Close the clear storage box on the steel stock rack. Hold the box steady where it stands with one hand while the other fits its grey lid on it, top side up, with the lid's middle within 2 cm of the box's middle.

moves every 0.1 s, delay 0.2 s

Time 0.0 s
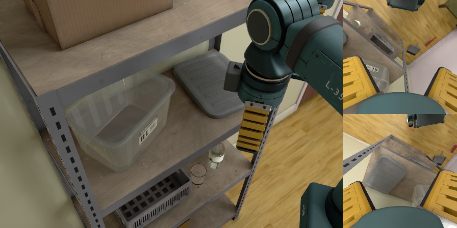C549 R576610414500600500471500404087e648576373 L531608340500600500471500404087e573574268

hold
R500503500 L500502500
R500509500e500509500 L500509500e500509500
R500517500e500518500 L500517500e500518500
R500524500e500523500 L500524500e500523500
R500526500e500522500 L500526500e500522499
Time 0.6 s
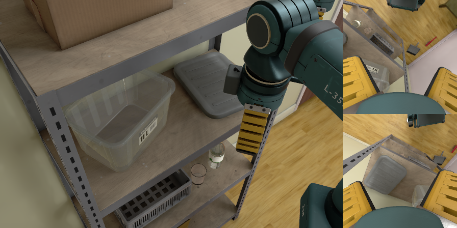C549 R576614414500600500471500404087e648579373 L531612340500600500471500404087e573578268

R500525500e501521500 L500525500e500521499
R500521500e500521500 L500522500e500521500
R500521500e500521500 L500521500e500521500
R500519500e500521500 L500519500e500521501
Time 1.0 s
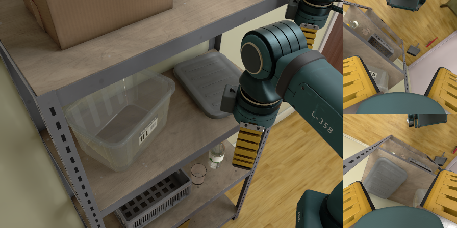C549 R576626414500600500471500404087e648588373 L531623340500600500471500404087e573587267

R500513500e499520500 L500513500e500520501
hold
L500501500
R500500500
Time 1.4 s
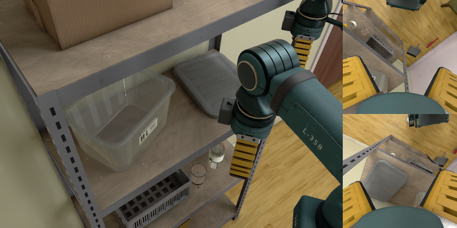C549 R576630414500600500471500404087e648596373 L531628340500600500471500404087e573594268

hold
hold
R498508501501502501500 L500503503502499499500
R496517502502505502500 L501507506503497499500
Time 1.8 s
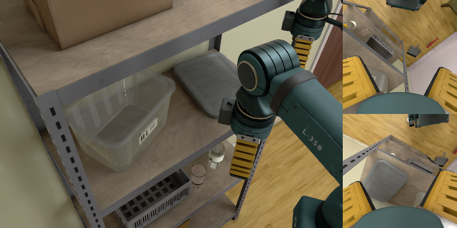C549 R576630414500600500471500404087e648596373 L531628340500600500471500404087e573594268

R492531505503510504500 L503514512506494498500
R489542508505514506500 L504520518509492497460
R486549510506516508500 L504525521511491497500
R484552512506518509500 L504527522512490497500
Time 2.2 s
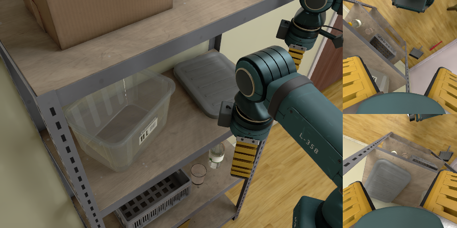C549 R573642416495600505459502409087e649596372 L532633345503600508478509403087e572594267

R483551515505518509500 L505528522514490498500
R481549519505517508500 L505529524515491498500
R478547523506516508500 L505531525517492498500
R476543527506515508500 L504532525518493499500
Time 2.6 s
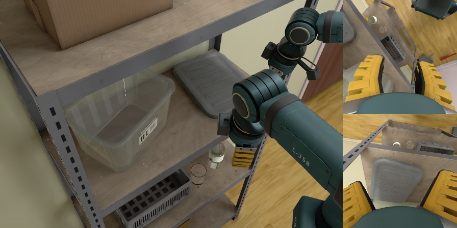C549 R565663422486598515437503423087e643595375 L534645354503596527493528404048e572594266

R474537532505514507500 L504534524519495499500
R472532537504513506500 L505534524520497499500
R471524542504510505500 L504534523520499499500
R471517543504508504500 L503533521520500500500
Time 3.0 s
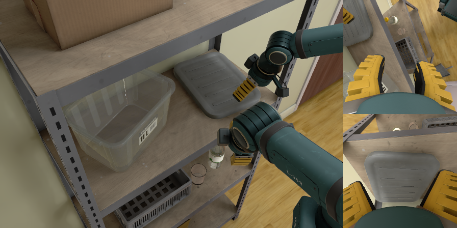C549 R555679435481595525422501437087e630596386 L536659365502586552501552414048e571595266

R475510537503506502500 L502528516518501500500
R480508531502505501500 L502523512516503500500
R483507526502504501500 L501521510515504500500
R486507522502503501500 L501520509513504500500
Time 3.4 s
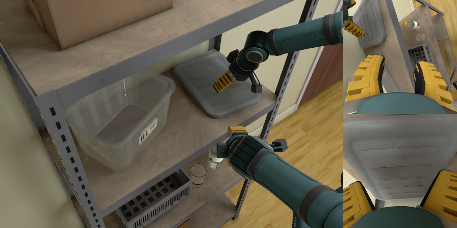C549 R543686452480593530416500446087e619601398 L537672372504568574499574432048e563597267

R488506518502502501500 L500517507512504499500
R490506516502502501500 L501516506512505499500
R490508517501502501500 L500518506513507498500
R489509517501502501500 L499519507515509498500
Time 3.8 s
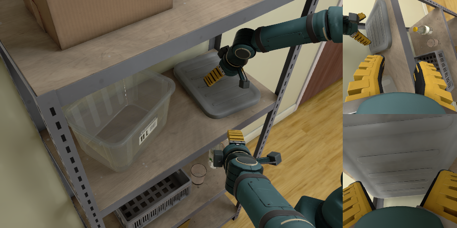C549 R538688459480592533414500448087e612604403 L538680376509554584496584446048e542610262

R490510515 L499519507516510498500
R491510512501501500500 L499518506517510497500
R494510510501501500500 L500517504516511496500
R496511508 L500517503515512496500
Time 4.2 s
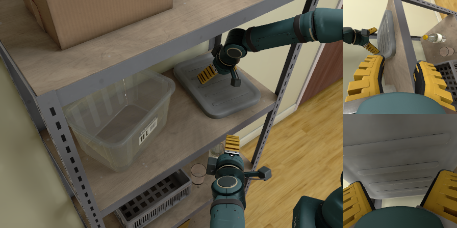C549 R534693465481592534413500450087e607608408 L537687378523533591493594468048e517641254

R498508505500501501500 L499514502511510497500e486545499
R500505502 L500510501507507497500e493526501
R500502500 L501504501504504498500
L501502500
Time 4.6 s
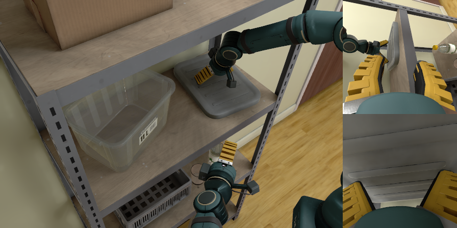C549 R533695467480592534413500451087e605610410 L537692379535520591493598482048e510662253

hold
hold
hold
R500502500
R500505500
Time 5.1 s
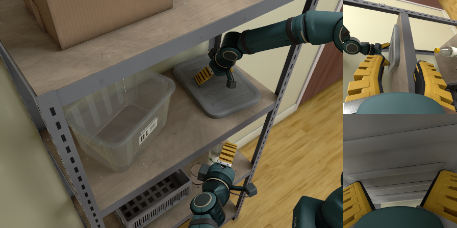C549 R533696467480592535413500451087e605610410 L537693379537518591494598483048e509663253

R500506500
R500506500
R500506500
R500500500
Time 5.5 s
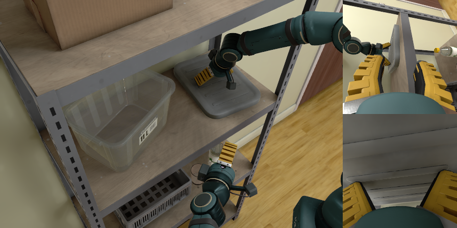C549 R533697467480592535413500451087e604611410 L537693379537518591494598483048e509663253

hold
hold
hold
hold
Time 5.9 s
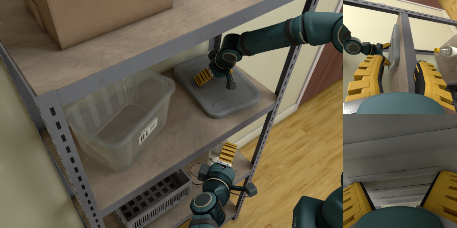C549 R533697467481592535413500451087e604611410 L537693379537518591494598483048e509663253

hold
R501501498500498500500
R502503494500497500500 L500501501501500500500
R504503486500494500500 L501503502502500499500
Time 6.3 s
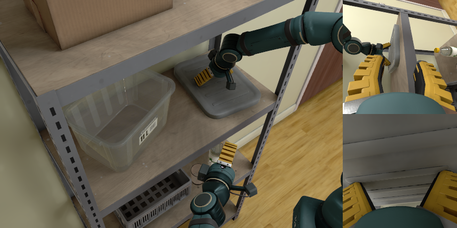C549 R533697467480592534413500450087e605611410 L537693379537518591494598483048e509663253

R505503478500491500500 L500505503503500499500
R507503473500488500500 L500506504503500499500
R508503472500487500500 L501505504504500498500
R508503472499487500500 L501505504504500498500
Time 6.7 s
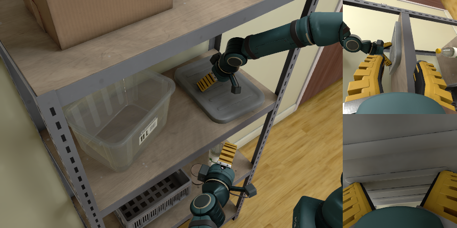C549 R536698457475592532421500439087e608607407 L537695380537513592495599487048e508669253

R508503470499488499500 L501506504504500498500
R507503470500488499500 L501506504504500499500
R508503470500488500500 L501506505504500499500
R509503471500488500500 L500505504504500499500
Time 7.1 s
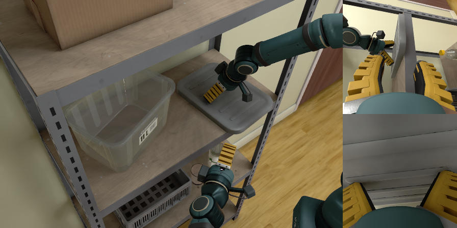C549 R539698447471592527431500427087e614604402 L538697382538508592498600493048e507679254

R509503470500488499500 L500506504504500499500
R508503472499489499500 L500505504503500498500
R507503475500491500500 L500505504503500498500
R506503482500493500500 L501504503
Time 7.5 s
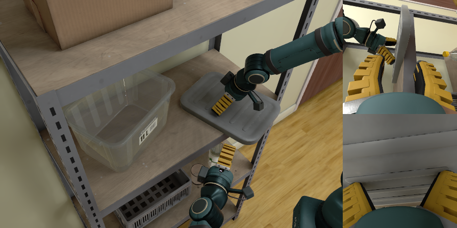C549 R542698435467592522444500417087e619601397 L538699383538502593499600498048e507688255

R504502488 L501502501501500500500
R503496493499498499500 L500501501501501500500
R504488496500498499500
R511474496500496499500 L501500502500502500500
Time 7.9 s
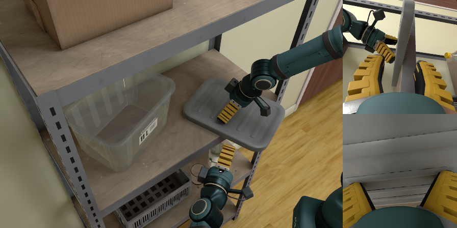C549 R544697429466592520450500413087e622599395 L538700384538499592500600501048e507691256

R519464494499494499500 L502499504500503500500
R527463492498491498500 L504500506500504500500
R529468491498490497500 L504500507500504500500
R525477492499491497500 L503500506
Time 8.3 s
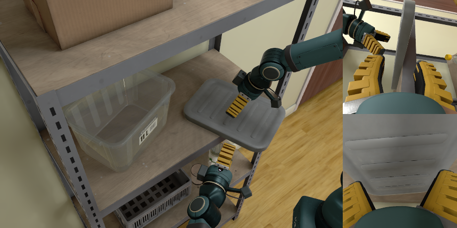C549 R552684427466593516457500410087e632596385 L539700386542499591500600501048e507689258

R517486495499494497500 L502500504
R508495498499497498500
hold
R500500500
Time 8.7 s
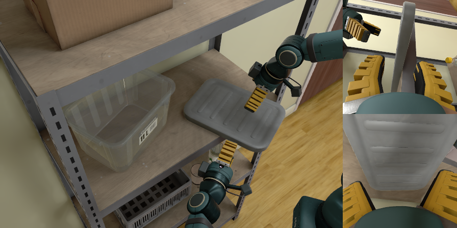C549 R559677425468594512466500406087e639595378 L540700388544499590500600501048e506688261

L500500500
L500500501
L501500504500501500500
L504500508
L507500517
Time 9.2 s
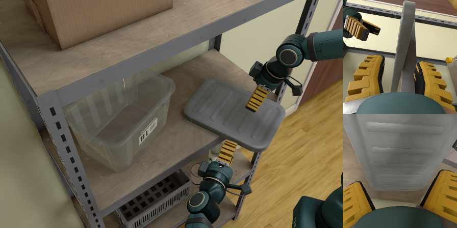C549 R559677425468594511466500406087e639595378 L540700388544499590500600501048e506688262

L510500524501500499500
R500500500 L514500529
L515500529
L512500524
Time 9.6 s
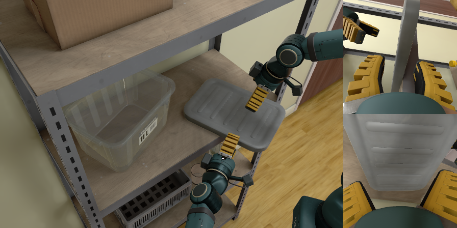C549 R559677425468594511466500406087e639595378 L544700397545498589501600502048e506691271

L508500517
L505500509
L502500504
L501500501
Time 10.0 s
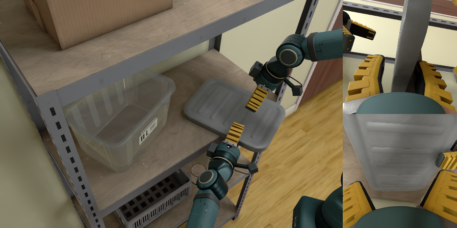C549 R559677425468594511466500406087e639595378 L548700405545498589501600502048e507694279

hold
L500500500500500500460
L500500500500500500460
L500500500500500500460
hold
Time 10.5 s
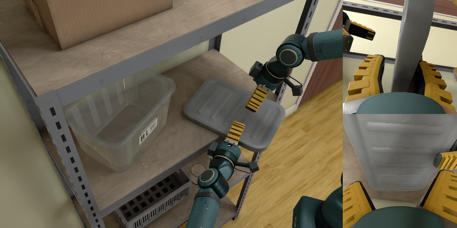C549 R559677425468594511466500406087e639595378 L548700405545498589501600502048e507694280

L500500500500500500460
hold
hold
hold
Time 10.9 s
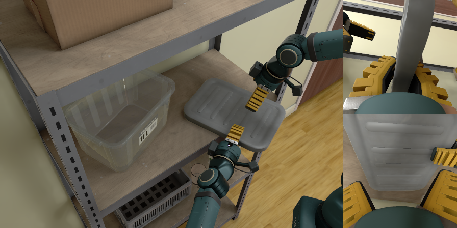C549 R559677425468594511466500406087e639595378 L548700406545498589501600502009e507694280

hold
hold
hold
hold
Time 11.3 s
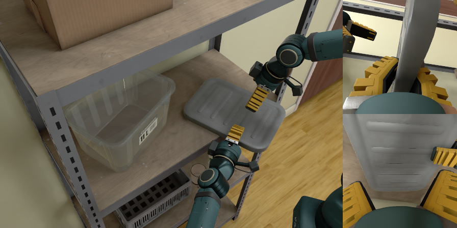C549 R559677425468594511466500406087e639595378 L548699405545497589501600503002e507694280

L500499500500500500500
L500494500502500499500
L500485500504500499500
L500478500506500498500
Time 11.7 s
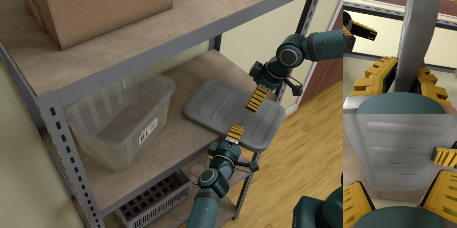C549 R559677425468594511466500406087e639595378 L548699405545495589502600504001e507695280

L500479500506500497500
L500486500505500497500
L500492500
L500497500502500500500
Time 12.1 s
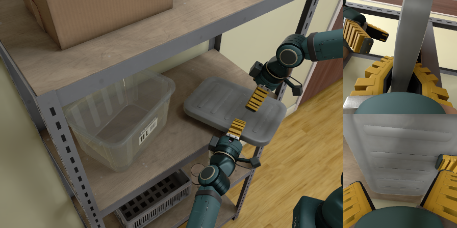C549 R559677425468594511466500406087e639595378 L548691406544488589506599511002e507697280

hold
hold
R503498496500499501500 L500499500502500500500
R508496491501498501500 L500498500
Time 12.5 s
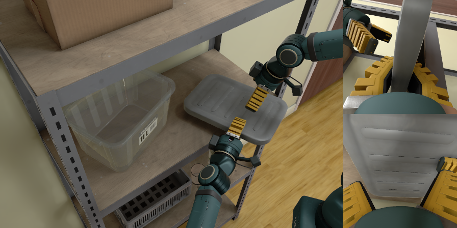C549 R559677425468594511466500406087e639595378 L548690406544488589506599511002e507697280

R515491483501496502500 L500496500502500499500
R521488475501494504500 L499493501502500499500
R527484467501492505500 L497489502503500499500
R529482462501490505485 L495485504503501499500
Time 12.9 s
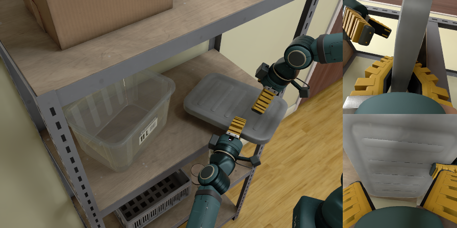C549 R565674418464593511471500404087e647595371 L548689406544486589507599513002e508698280

R527481460501488506500 L491479508503501499500
R522482461501485506500 L487473512503502499500
R514485466500483505500 L482466517502503499500
R504489473500482503500e523514500 L478462520502503499500
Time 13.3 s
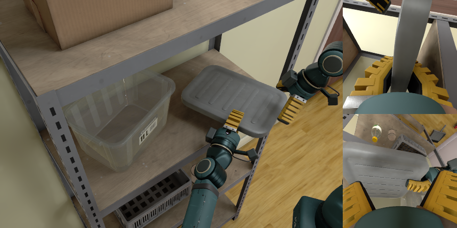C549 R576666402455589506488501401085e668602357 L544681409546482587508598516002e507692283

R492495483499482502500e506504514 L476461522502503500500
R483499491499483501500 L474460522502503500500
R475502498499484503500 L472458520501500500500
R468503503499486505500 L471459516501495500500
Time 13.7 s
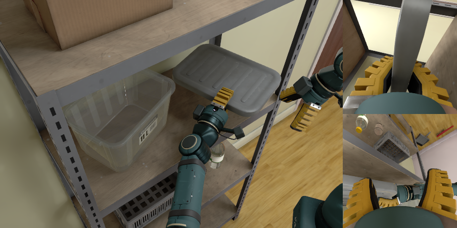C549 R574664394452587494513500401073e673605361 L534665418551481584509598517002e509674292

R461506509498488508500 L471463509501489499500
R456508513497490510500 L471467503501484499500
R457509516497493511500 L474473498501482500500
R461508517497496511500 L480480494501482500500
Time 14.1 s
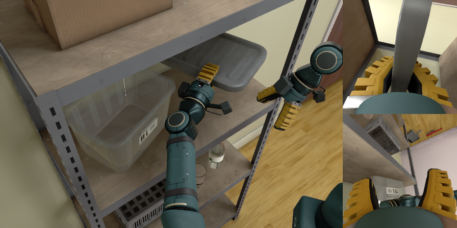C549 R558666397445582482531500405073e661602377 L522649422538481590508598518002e511664294

R465508517497498511500 L484485491501482500500
R466508517496499511500 L486488489501482500500
R467508517496500511500 L487491489501482500500
R469507517496501510500 L488492488501482500500
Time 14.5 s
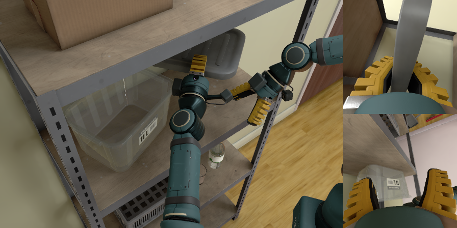C549 R541670405434570474536500407073e646600389 L514642418509481598502598519002e509668288

R470508516496501510500 L489493487501482500500
R471508516497501510500 L489493487501482500500
R470507516497501510500 L488494488501482500500
R471506516497502510500 L488496489501482500500
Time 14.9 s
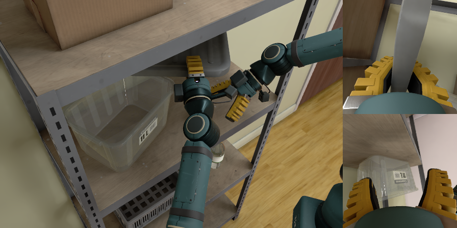C549 R530673410426560471536499407073e630598392 L509639413485481597497598519002e507679288

R473506514497502509500e475499500 L487497490501482500500e502513509
R473506513497501509500e459505502 L487497491501482500500e503510510
R474506514497500509500e471501500 L487499493500482500500e503507511
R471505510498500508500e459506501 L485499493500482500500e503503512
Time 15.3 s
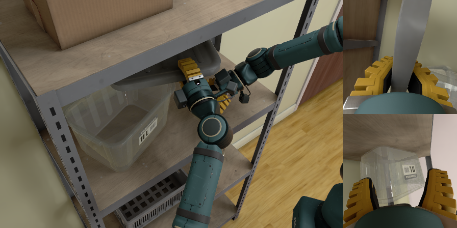C549 R518676417418549470534499406073e612600393 L504638409459481589493598518002e508685291

R476506510498501507500e477503501 L484502494501482501500e503503512
R476504507498501507500e469509502 L484502496501482501500e504500513
R478505508498501506500 L483505497500482501500e504499513
R477504505498500505500 L482505498500482500500
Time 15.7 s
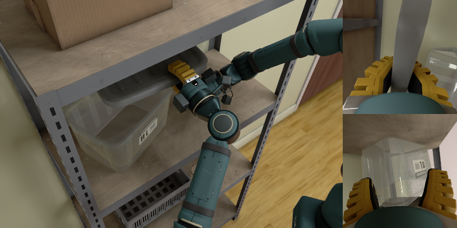C549 R507678420413539469533500406073e598603394 L497638406436481575489598515002e509685296

R479503503498500504500e489506502 L479508500500482500500e506501517
R481501502499500503500e481505503 L480508502500482501500e507502519
R485502501499500502500 L482510503500485501500
R488501499 L484509503501488501500
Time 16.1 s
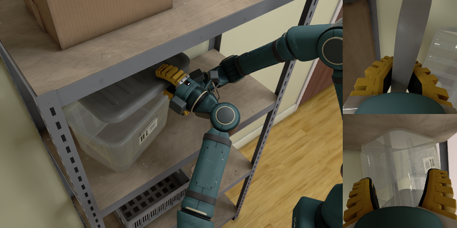C549 R498679422411534468533500406073e589607395 L488642405418482554486598511002e512685303

R494501498500501501500 L490507502500492501500
R497499499 L496503502500496501500
hold
hold
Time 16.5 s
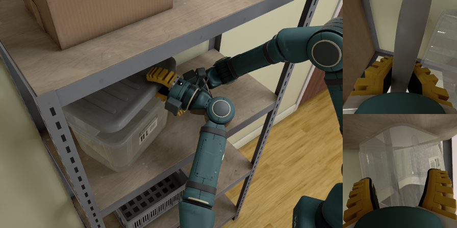C549 R494680422411532469533500406073e585608395 L484645406412481543484598510002e514685308

hold
L500499500499500501500
hold
hold
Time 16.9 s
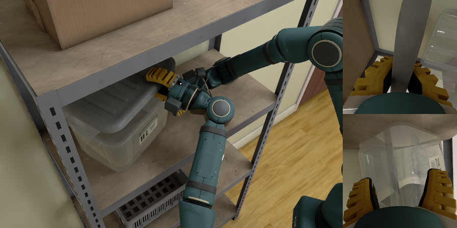C549 R494680422411532469533500406073e586608395 L484645406412482543484598509002e514685308

R499500499 L499500500500500500500
R497500498500500500488 L499500500499500499500
R495500495 L498501500497499497500
R493501494 L497501500496499495500
R494500495 L496502500496499494500
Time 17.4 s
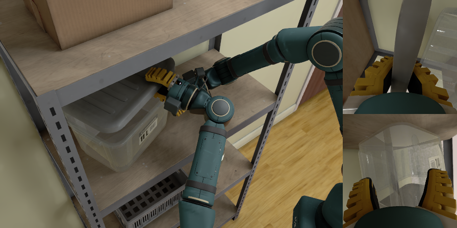C549 R493680421411532469533500406073e585608394 L483645406411484544486599508002e514684308

R496500497 L495502500496499494500
L496501501496499494500
L497501501496499494500
L497501502496499495500
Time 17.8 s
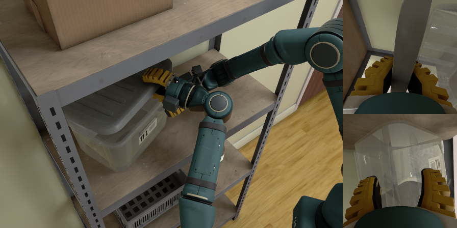C549 R491680419411532469533500406062e584609394 L481646406410495543496600502002e514682309

L497502502497500495500
L498501502497500495500
L498501501496500495500e503499506
L499500500497501497500
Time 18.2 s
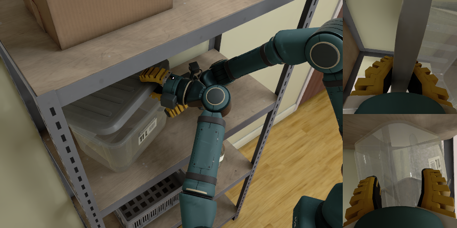C549 R491680419410532469533500405062e584608394 L480647407409506542505600497002e515680311

L501501500
L502499499500502500500
L503500499
L503500499498502501500
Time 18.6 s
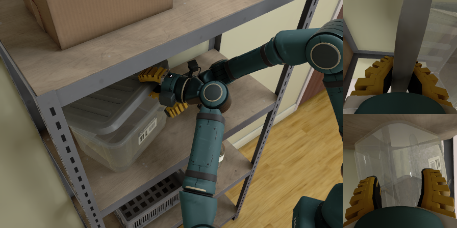C549 R491680419411532469533500406062e584609394 L480647407410511543509599493002e516680312

L503501499497502502500
L504501499
L503500498499500501500
L502499498
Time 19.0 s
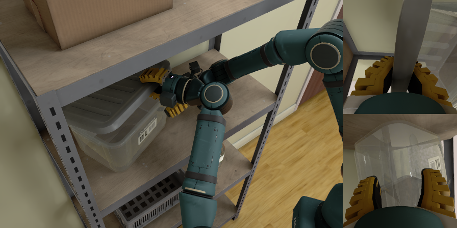C549 R491680419411532469533500406062e584609394 L481648407411512545509599490002e515680310

L502499499
hold
hold
hold
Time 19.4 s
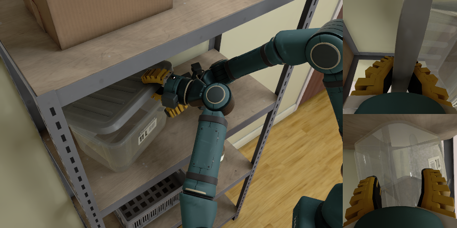C549 R491680419411532469533500405062e584609394 L482648406411512544509599490002e515680310

L501499499500500500540
L501499499500500500540
L500499500500500500540
L500500500500500501540
L500501500500500501518
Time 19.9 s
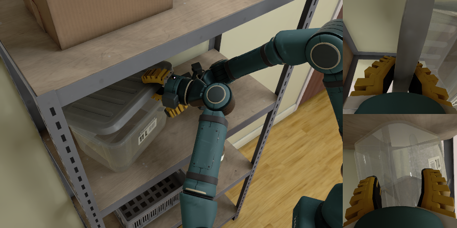C549 R491680419411532469533500406062e584609394 L482648406411513544509599490029e515680310

hold
L500500500
hold
hold
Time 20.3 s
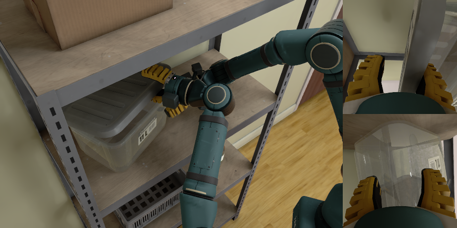C549 R491680419411532469533500406062e584609394 L482648406411512544508599490049e515680310

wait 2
L502499498500500499500
R499500500 L504499497500500497500
L508498494500500496500
R499500499 L511497492500499494500
L513497492499499492500
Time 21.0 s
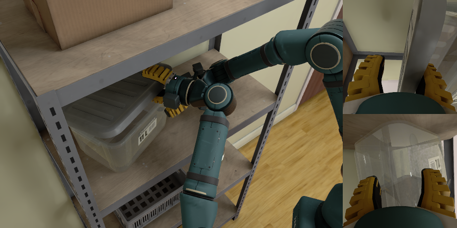C549 R491680419411532469533500406062e584609394 L484648405412515544512599490049e515680310

L512498493498499490500
L509501494495500487500
L505504496493500485500
L503506497493500486500e505496509
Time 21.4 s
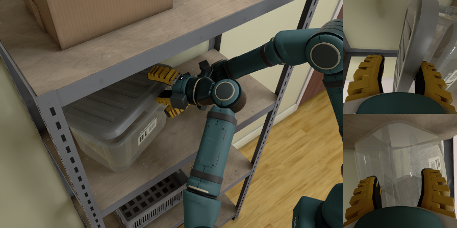C549 R491680419411532469533500406062e584609394 L488647402414529543525596487049e515678311

L503509498494500489500
R499500500 L503511498497500493500
L504509497
L508506494
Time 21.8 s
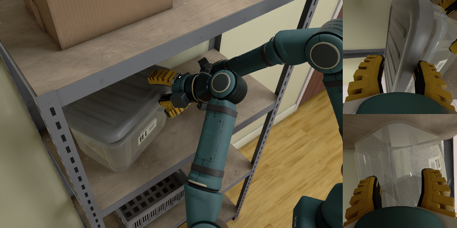C549 R491680419411532469533500406062e584609394 L490651401420545540541589480049e517677313

L511503492
L510501493
R499500499 L507501496
L503500498
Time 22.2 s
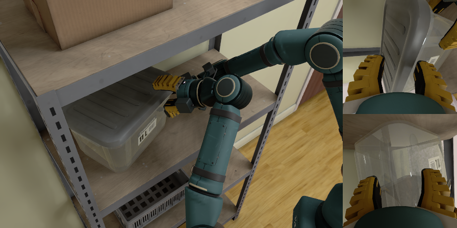C549 R491680419411532469533500406062e584609394 L493652399420545540541589480049e516679312

L501500499
hold
hold
L500492500499500500460
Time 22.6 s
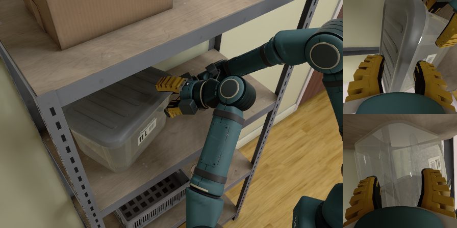C549 R491680419410532469533500405062e584609394 L494652398420545540541589480049e516679312

L498484500499500500460
R499499500 L487475502500500499460e504483505
L473475505500500498500e505483505
R499500500 L459488507499501498465e503487503
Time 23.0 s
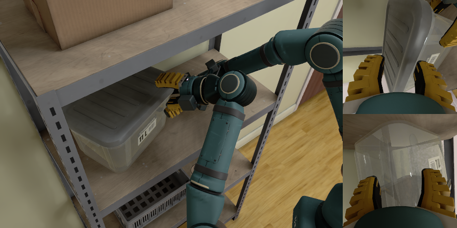C549 R491680419411532469533500405062e584609394 L492646398421546539541589479035e517674313

R499501500500500499494 L450503508499502499500e500496499
L444513509500502501500e499503499
L446517509501502502500e500507500
L455520509501501502500
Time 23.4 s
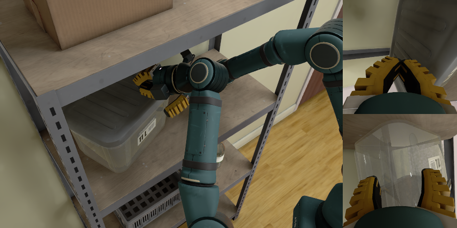C549 R491680419411533469533500406062e584608394 L473645402422548540543588477000e517671314

L467521507501501502500
L482517505
L494511502
R499500499
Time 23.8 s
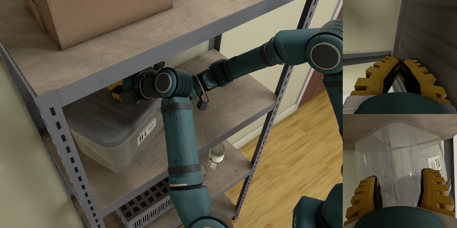C549 R491680419411533469533500406061e584609394 L459653404422546542540589478000e518673314

L499505501
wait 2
L499506500
L499509500
L500512500
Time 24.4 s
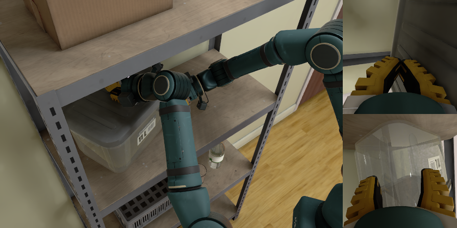C549 R491680419411533469533500405061e584609394 L459653404422546542540589478000e518674314

L501515499
L501518499
L500520500
L499521501
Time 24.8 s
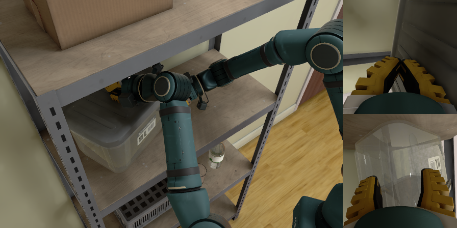C549 R491680419411533469533500405061e584609394 L459653404421544542539590478000e517675313

L499522501
L499523501
hold
hold
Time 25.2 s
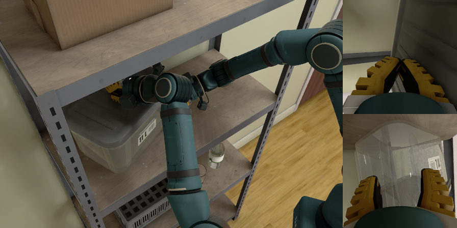C549 R491680419411533469533500405061e584609394 L459653404421544543538590479000e517675313

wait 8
L500523501
L501523500
L502523499
L503523498
L503523499
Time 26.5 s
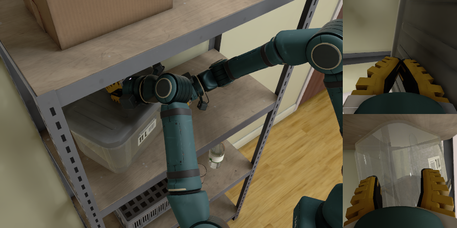C549 R491680419411533469533500406061e584609394 L459653404421544543538590479000e517675313

R498501501 L497502502500500500510
L497502502500500499505
hold
hold
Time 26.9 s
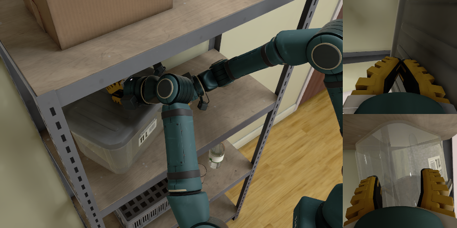C549 R491680419411533469533500406060e584609394 L460653403420544542539590479000e517674313

hold
hold
L499508500
L499511499
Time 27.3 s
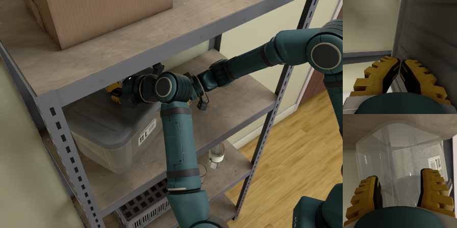C549 R491680419411533469533500406060e584609394 L459653404421544542539590479002e517674313

L498513499
L498516498
L497518498
L497520498
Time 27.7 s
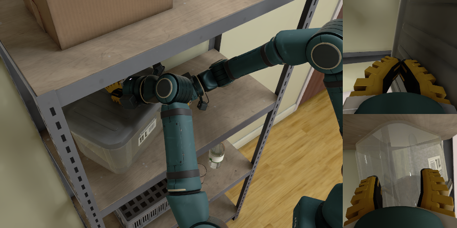C549 R491680419411533469533500406060e584609394 L459653403420543542538590480000e516675312

L496522497
hold
L496523497
hold
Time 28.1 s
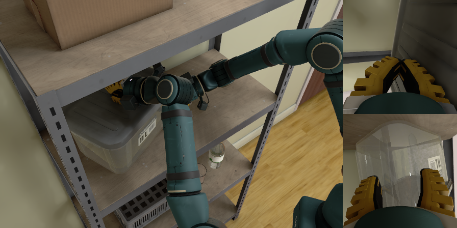C549 R491680419411533469533500406059e584609394 L460653403420542543537591480000e516675312

hold
hold
L495522496
hold
hold
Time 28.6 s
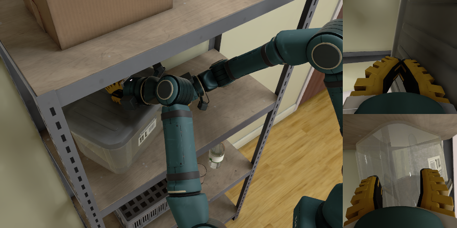C549 R491680419411533469533500406059e584609394 L460653403420542543537591481000e516676312

L495524499
L495525501
L495526503
L494528503
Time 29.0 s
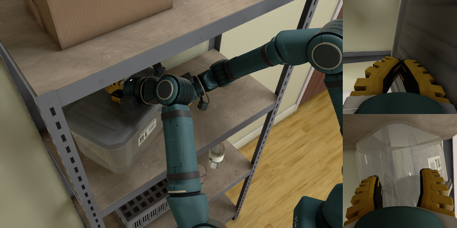C549 R492680419411533469533500405058e584609394 L460653403420542543537591481000e516675312

hold
hold
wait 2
R497502501 L497502502500500500500
hold
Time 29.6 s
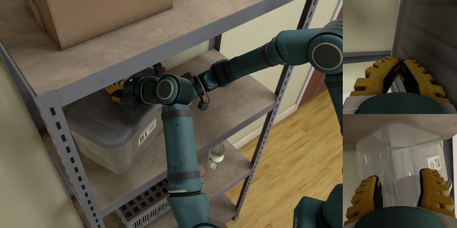C549 R492679419411533469533500405058e584609394 L460653403420542543537591480000e516675312

R498502501 L498504501
hold
hold
R498502500 L499504499
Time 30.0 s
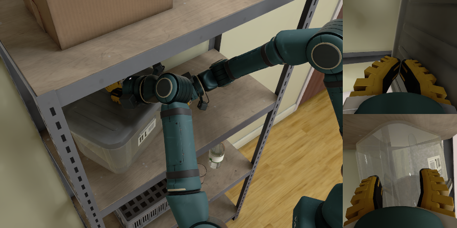C549 R491680419411533469533500406058e584609394 L459653404420542542537591480002e516674312

L499503497
L499501496
R497502499 L499498494
L499497492
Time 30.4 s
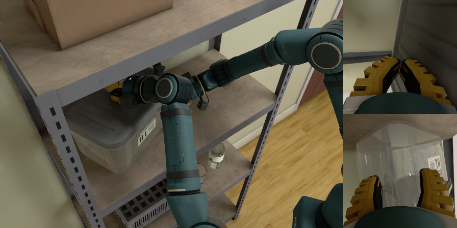C549 R491680419411533469533500406058e584609394 L459652403420542543537591480002e516674311

L499496489
L500497492
hold
hold
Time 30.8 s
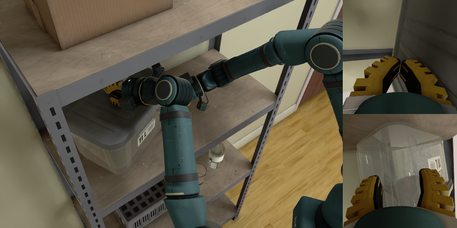C549 R491680419411533469533500406058e584609394 L459651400420542543537591480002e514674308

R499500500 L500496488499500498500
R499499499 L500493474498500497500
L498495464498500495500
L498501465497500495500e491506478
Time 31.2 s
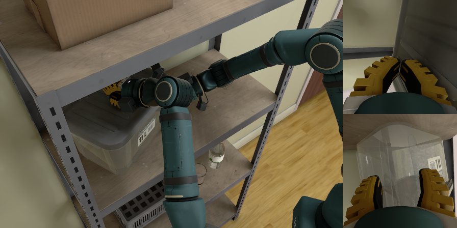C549 R491680419411533469533500406058e584609393 L459649394421545542539590479002e513673304

L498504477498500496500e494506485
hold
L500501500
hold
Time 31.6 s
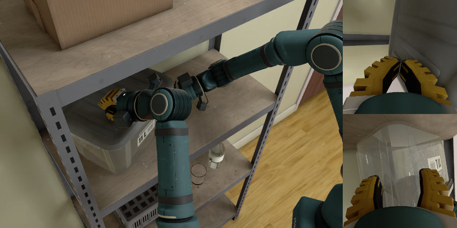C549 R490679418411533469533500405058e584609393 L459650384423550541544587477002e510675297

hold
R500500500 L500503499
L500507499
L499508499
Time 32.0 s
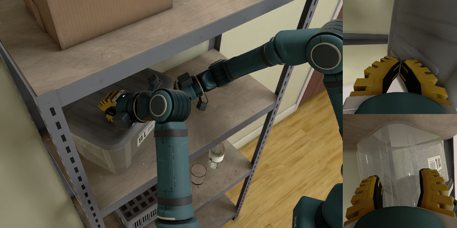C549 R490680418411533469533500405058e584609393 L459650384423550541544587477002e510675297

L499506500
L499506500
L499507500
hold
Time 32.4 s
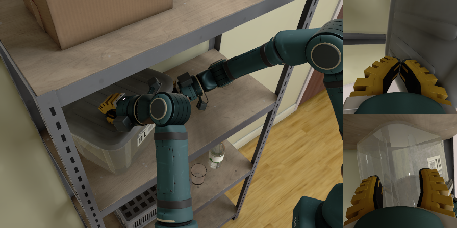C549 R491679418411533469533500406058e584609393 L459652384423549541544587477001e510677296

hold
L498510500
R498501500 L498513500
L497516500
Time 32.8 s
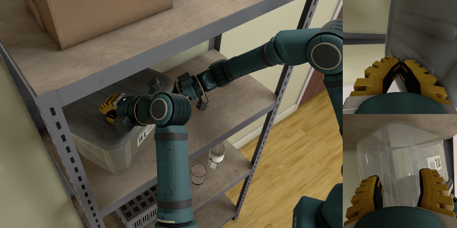C549 R491679418411533469533500406058e584609393 L459652384423549541543587477000e510677296

L496518500
R497501499 L496521500
L496522500
L495523500
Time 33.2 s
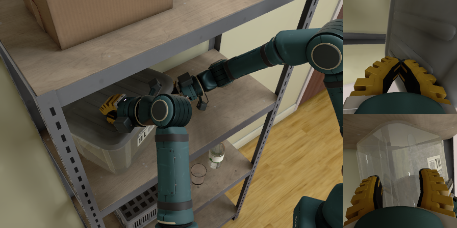C549 R491679418411533469533500405058e584609393 L459653384423548541543588478000e509678296

hold
hold
L495517501
L496512501
L497508501e500503501
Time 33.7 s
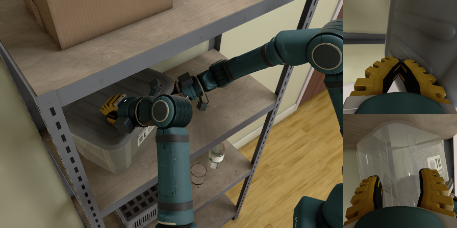C549 R491679418411533469532500405058e584609393 L459653384423548541543588478000e509677296

L498504500e500502501
L499503500e500502501
L500502498e500504500
L502502497e499503498
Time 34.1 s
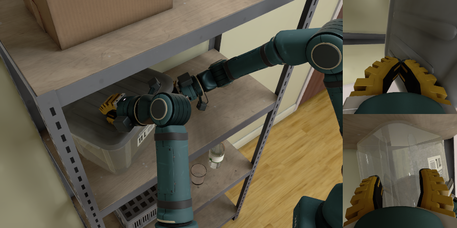C549 R490679418411533469532500405058e584609393 L459652384423550541544587477001e510677296

L502502497
hold
hold
hold
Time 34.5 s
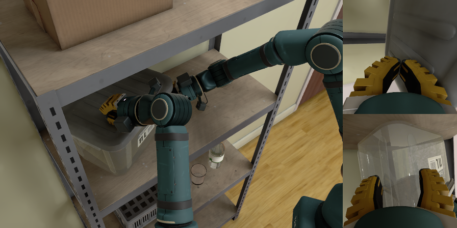C549 R490679418411533469533500406058e584609393 L460652383423550541544587477001e510677296

hold
L499498500
L499493503500501500500
L498492517500503500500
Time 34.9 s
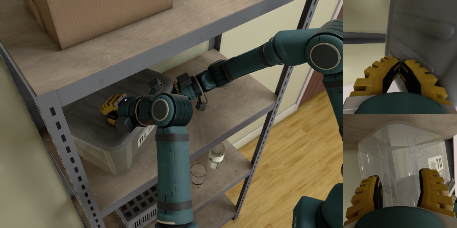C549 R490680418411533469533500406058e584609393 L460652383423550541544587477002e510677296

L497495534500506500500
L496500546500508500500e515492533
L496501551501510501500
L496502551501510501500
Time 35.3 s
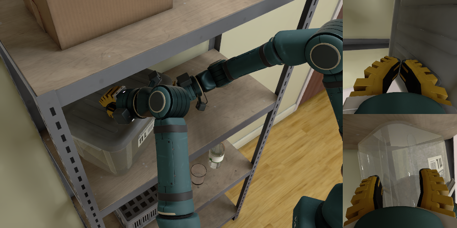C549 R490680418411533469533500406058e584609393 L458650393426550545543587474002e513672305

L496501549501510501500
L496503545501509501500
L497504538500507501500
L498508526500505500500
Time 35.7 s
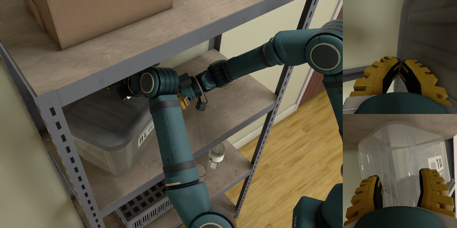C549 R490680418411533469533500406058e584609393 L456650413433549556538587469002e523665321

L500511512
R499500500 L499512503
L499509500
L499508500500500500500
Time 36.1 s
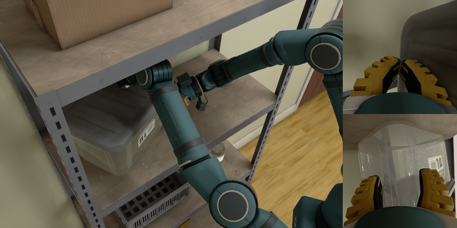C549 R490680418411533469533500406058e584609393 L456654422436549559536587467002e529663328

hold
hold
L500508500
L501508499
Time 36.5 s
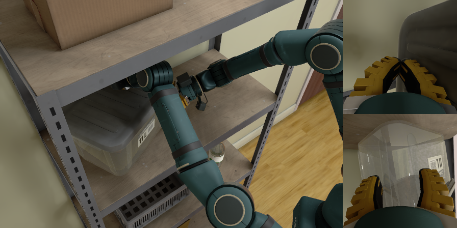C549 R490679418411533469533500406058e584609393 L456654422436548560535588467001e528663327

R498500501 L501508498
L502508498
L502508498
L503508498
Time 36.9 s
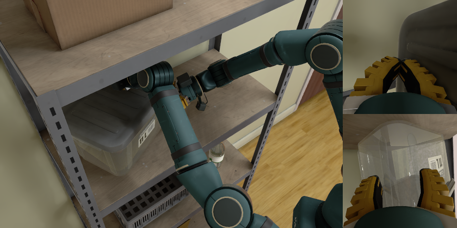C549 R490679418411533468533500406059e584609393 L456654422436548560535588467000e527665326

R497500502
R496500502500501500507
hold
hold
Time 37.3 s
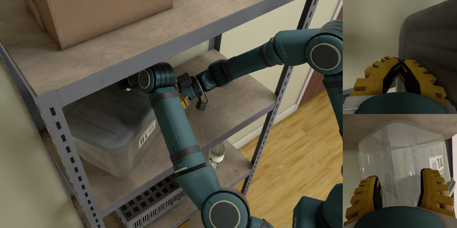C549 R490679418411533468534500406060e584609393 L457654421436548560535588468000e526665325

hold
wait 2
R498500501500502500510 L500507501
L499505501
R500501500 L499502501
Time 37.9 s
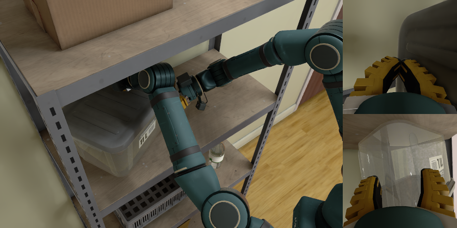C549 R490679418411533468533500406071e584609393 L457654421436548560535588467001e526665325

L501497501
L512493497e494505495
R500500500500500500490 L525491493e486513486
L532495489e482517480
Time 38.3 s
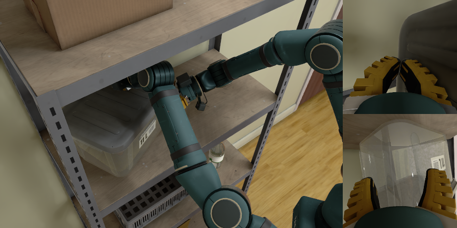C549 R490680418411533469533500405071e584609393 L459653421436549560536587467002e526665325

L533500489e485518483
L523507493e490515489
L509511498
L501511500
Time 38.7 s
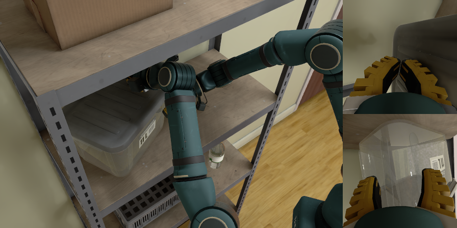C549 R490679418411533469533500406062e584609393 L471652417436548560536588467002e520672318

L500509501
hold
L499508501
hold
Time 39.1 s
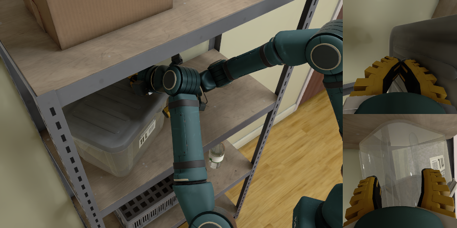C549 R490679418411533469533500406062e584609393 L471654417436548560535588467001e519673317

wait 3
R499501501
hold
hold
L499501501
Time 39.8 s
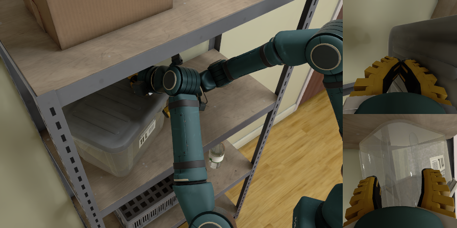C549 R490679418411533469533500406062e584609393 L471654417436548559535588467001e519673317

L497496499
L488493488500498500500
L478492475500495500500
L472495465500494500500e488502480
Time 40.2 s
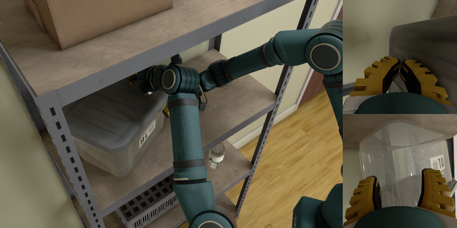C549 R490679418411533469533500406063e584609393 L470652415435549559536587467002e519672316

R499501500 L472498465500494500500e488505478
L479505475500495500500e491507484
R499501500500500500494 L488510486500497500500
L495511495
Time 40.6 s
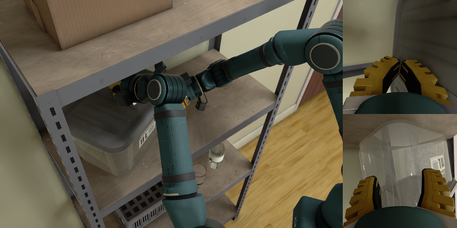C549 R490679418411533469533500406062e584609393 L459651402431549553539587470002e515673308

R499500500 L498507499
L498510500
L497514500
L497515501
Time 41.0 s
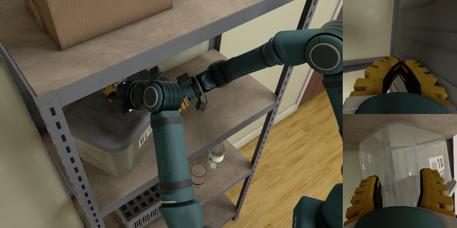C549 R490680418411533469533500406059e584609393 L458654401430548553538588471001e514675307

L496516501
L496516502
L496518502
L496518502
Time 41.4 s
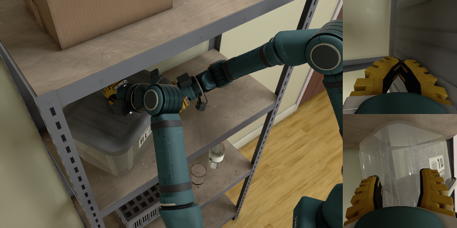C549 R490679418411533469533500406058e584609393 L458655401430548553538588471000e513676306

hold
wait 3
R497502501
hold
hold
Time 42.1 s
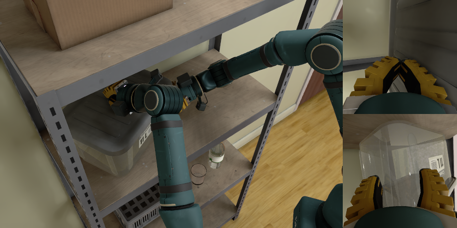C549 R490679418411532469533500406058e584609393 L458655401430547553538588471000e513677306

R496502501 L495520502
L495522502
L495524502
R495502501 L495526502
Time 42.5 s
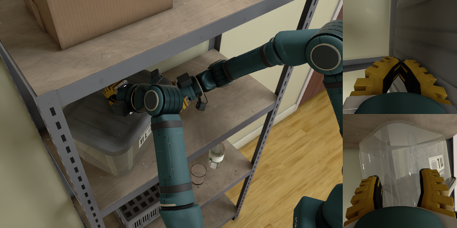C549 R490679418411532469533500406058e583609393 L458655401430547553538588472000e513677306

hold
hold
R495502501500501499522 L495524503
R496502501 L495522503
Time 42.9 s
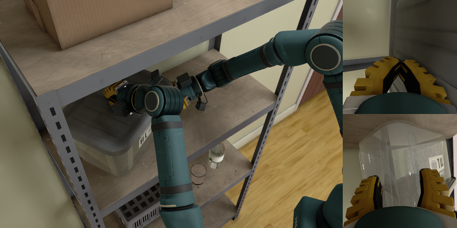C549 R490679418411532468533500406058e583609393 L458655400430547554537589472000e513677306

R498502502 L495517503
R501502503 L495510503
R507501503 L494497503e504497506
R511501503 L497483501
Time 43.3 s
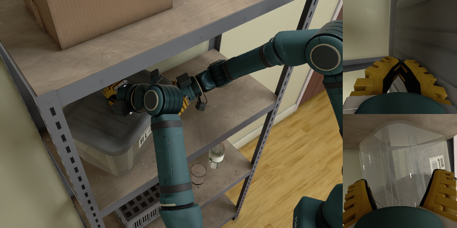C549 R490680418411533469533500405081e584609393 L458655401430548553539588471000e513676306

R515501502 L509476492
R519499500 L526476482
R522499499 L534486473
R520501500 L537494471e489510475
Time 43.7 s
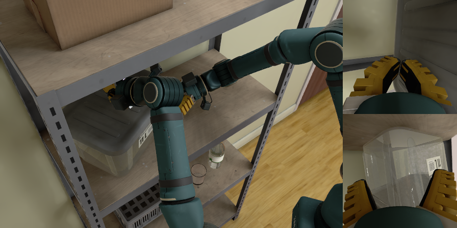C549 R496680419411533469532500405081e589607394 L462647397430549553539587471002e513672305

R519501501 L539497470e491512479
R519500500 L541496470500500500540e493510481
R517500500 L539497470500500500540
R512500500 L535496473500500499540
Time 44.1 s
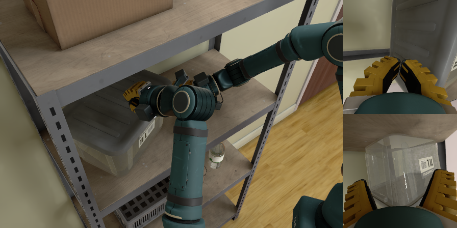C549 R505680419411533470532500405081e594605395 L478645385430548553538588471002e509676295

R508501500 L525498481500500499540
R505501500 L516499488499500499540
L508500495499500499540
R501500500 L503500498500499500540
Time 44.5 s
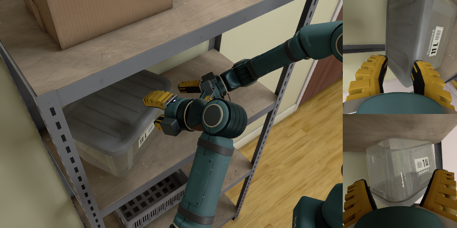C549 R509680419411533469532500405081e597604395 L490644377430548553539588471043e508677290

L500500500500500500535
L500500500500500500500
hold
hold
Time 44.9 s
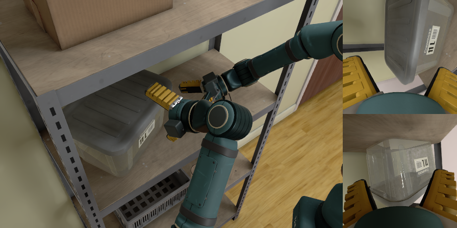C549 R509680419411533469532500405081e598604395 L490644376430549553539587471087e508676289

hold
hold
hold
R501499499
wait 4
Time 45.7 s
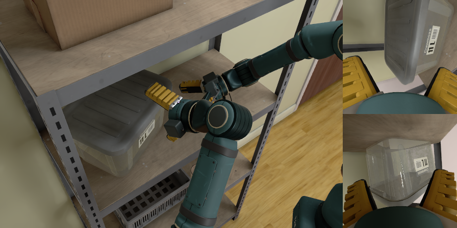C549 R509679419411533469532500405081e598604395 L490644376430549553539587471087e508676289

hold
hold
hold
hold
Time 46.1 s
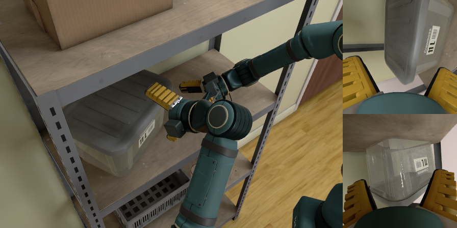C549 R509679419411533469532500405081e598604395 L490644376430549553539587471087e508676289

hold
hold
hold
hold
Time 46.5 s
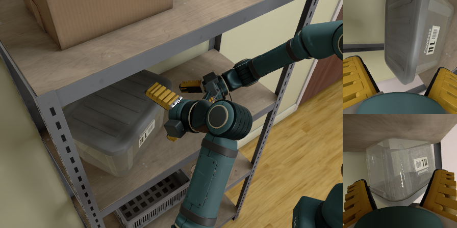C549 R509679419411533469532500405081e598604395 L490644376430549553539587471087e508676289

done
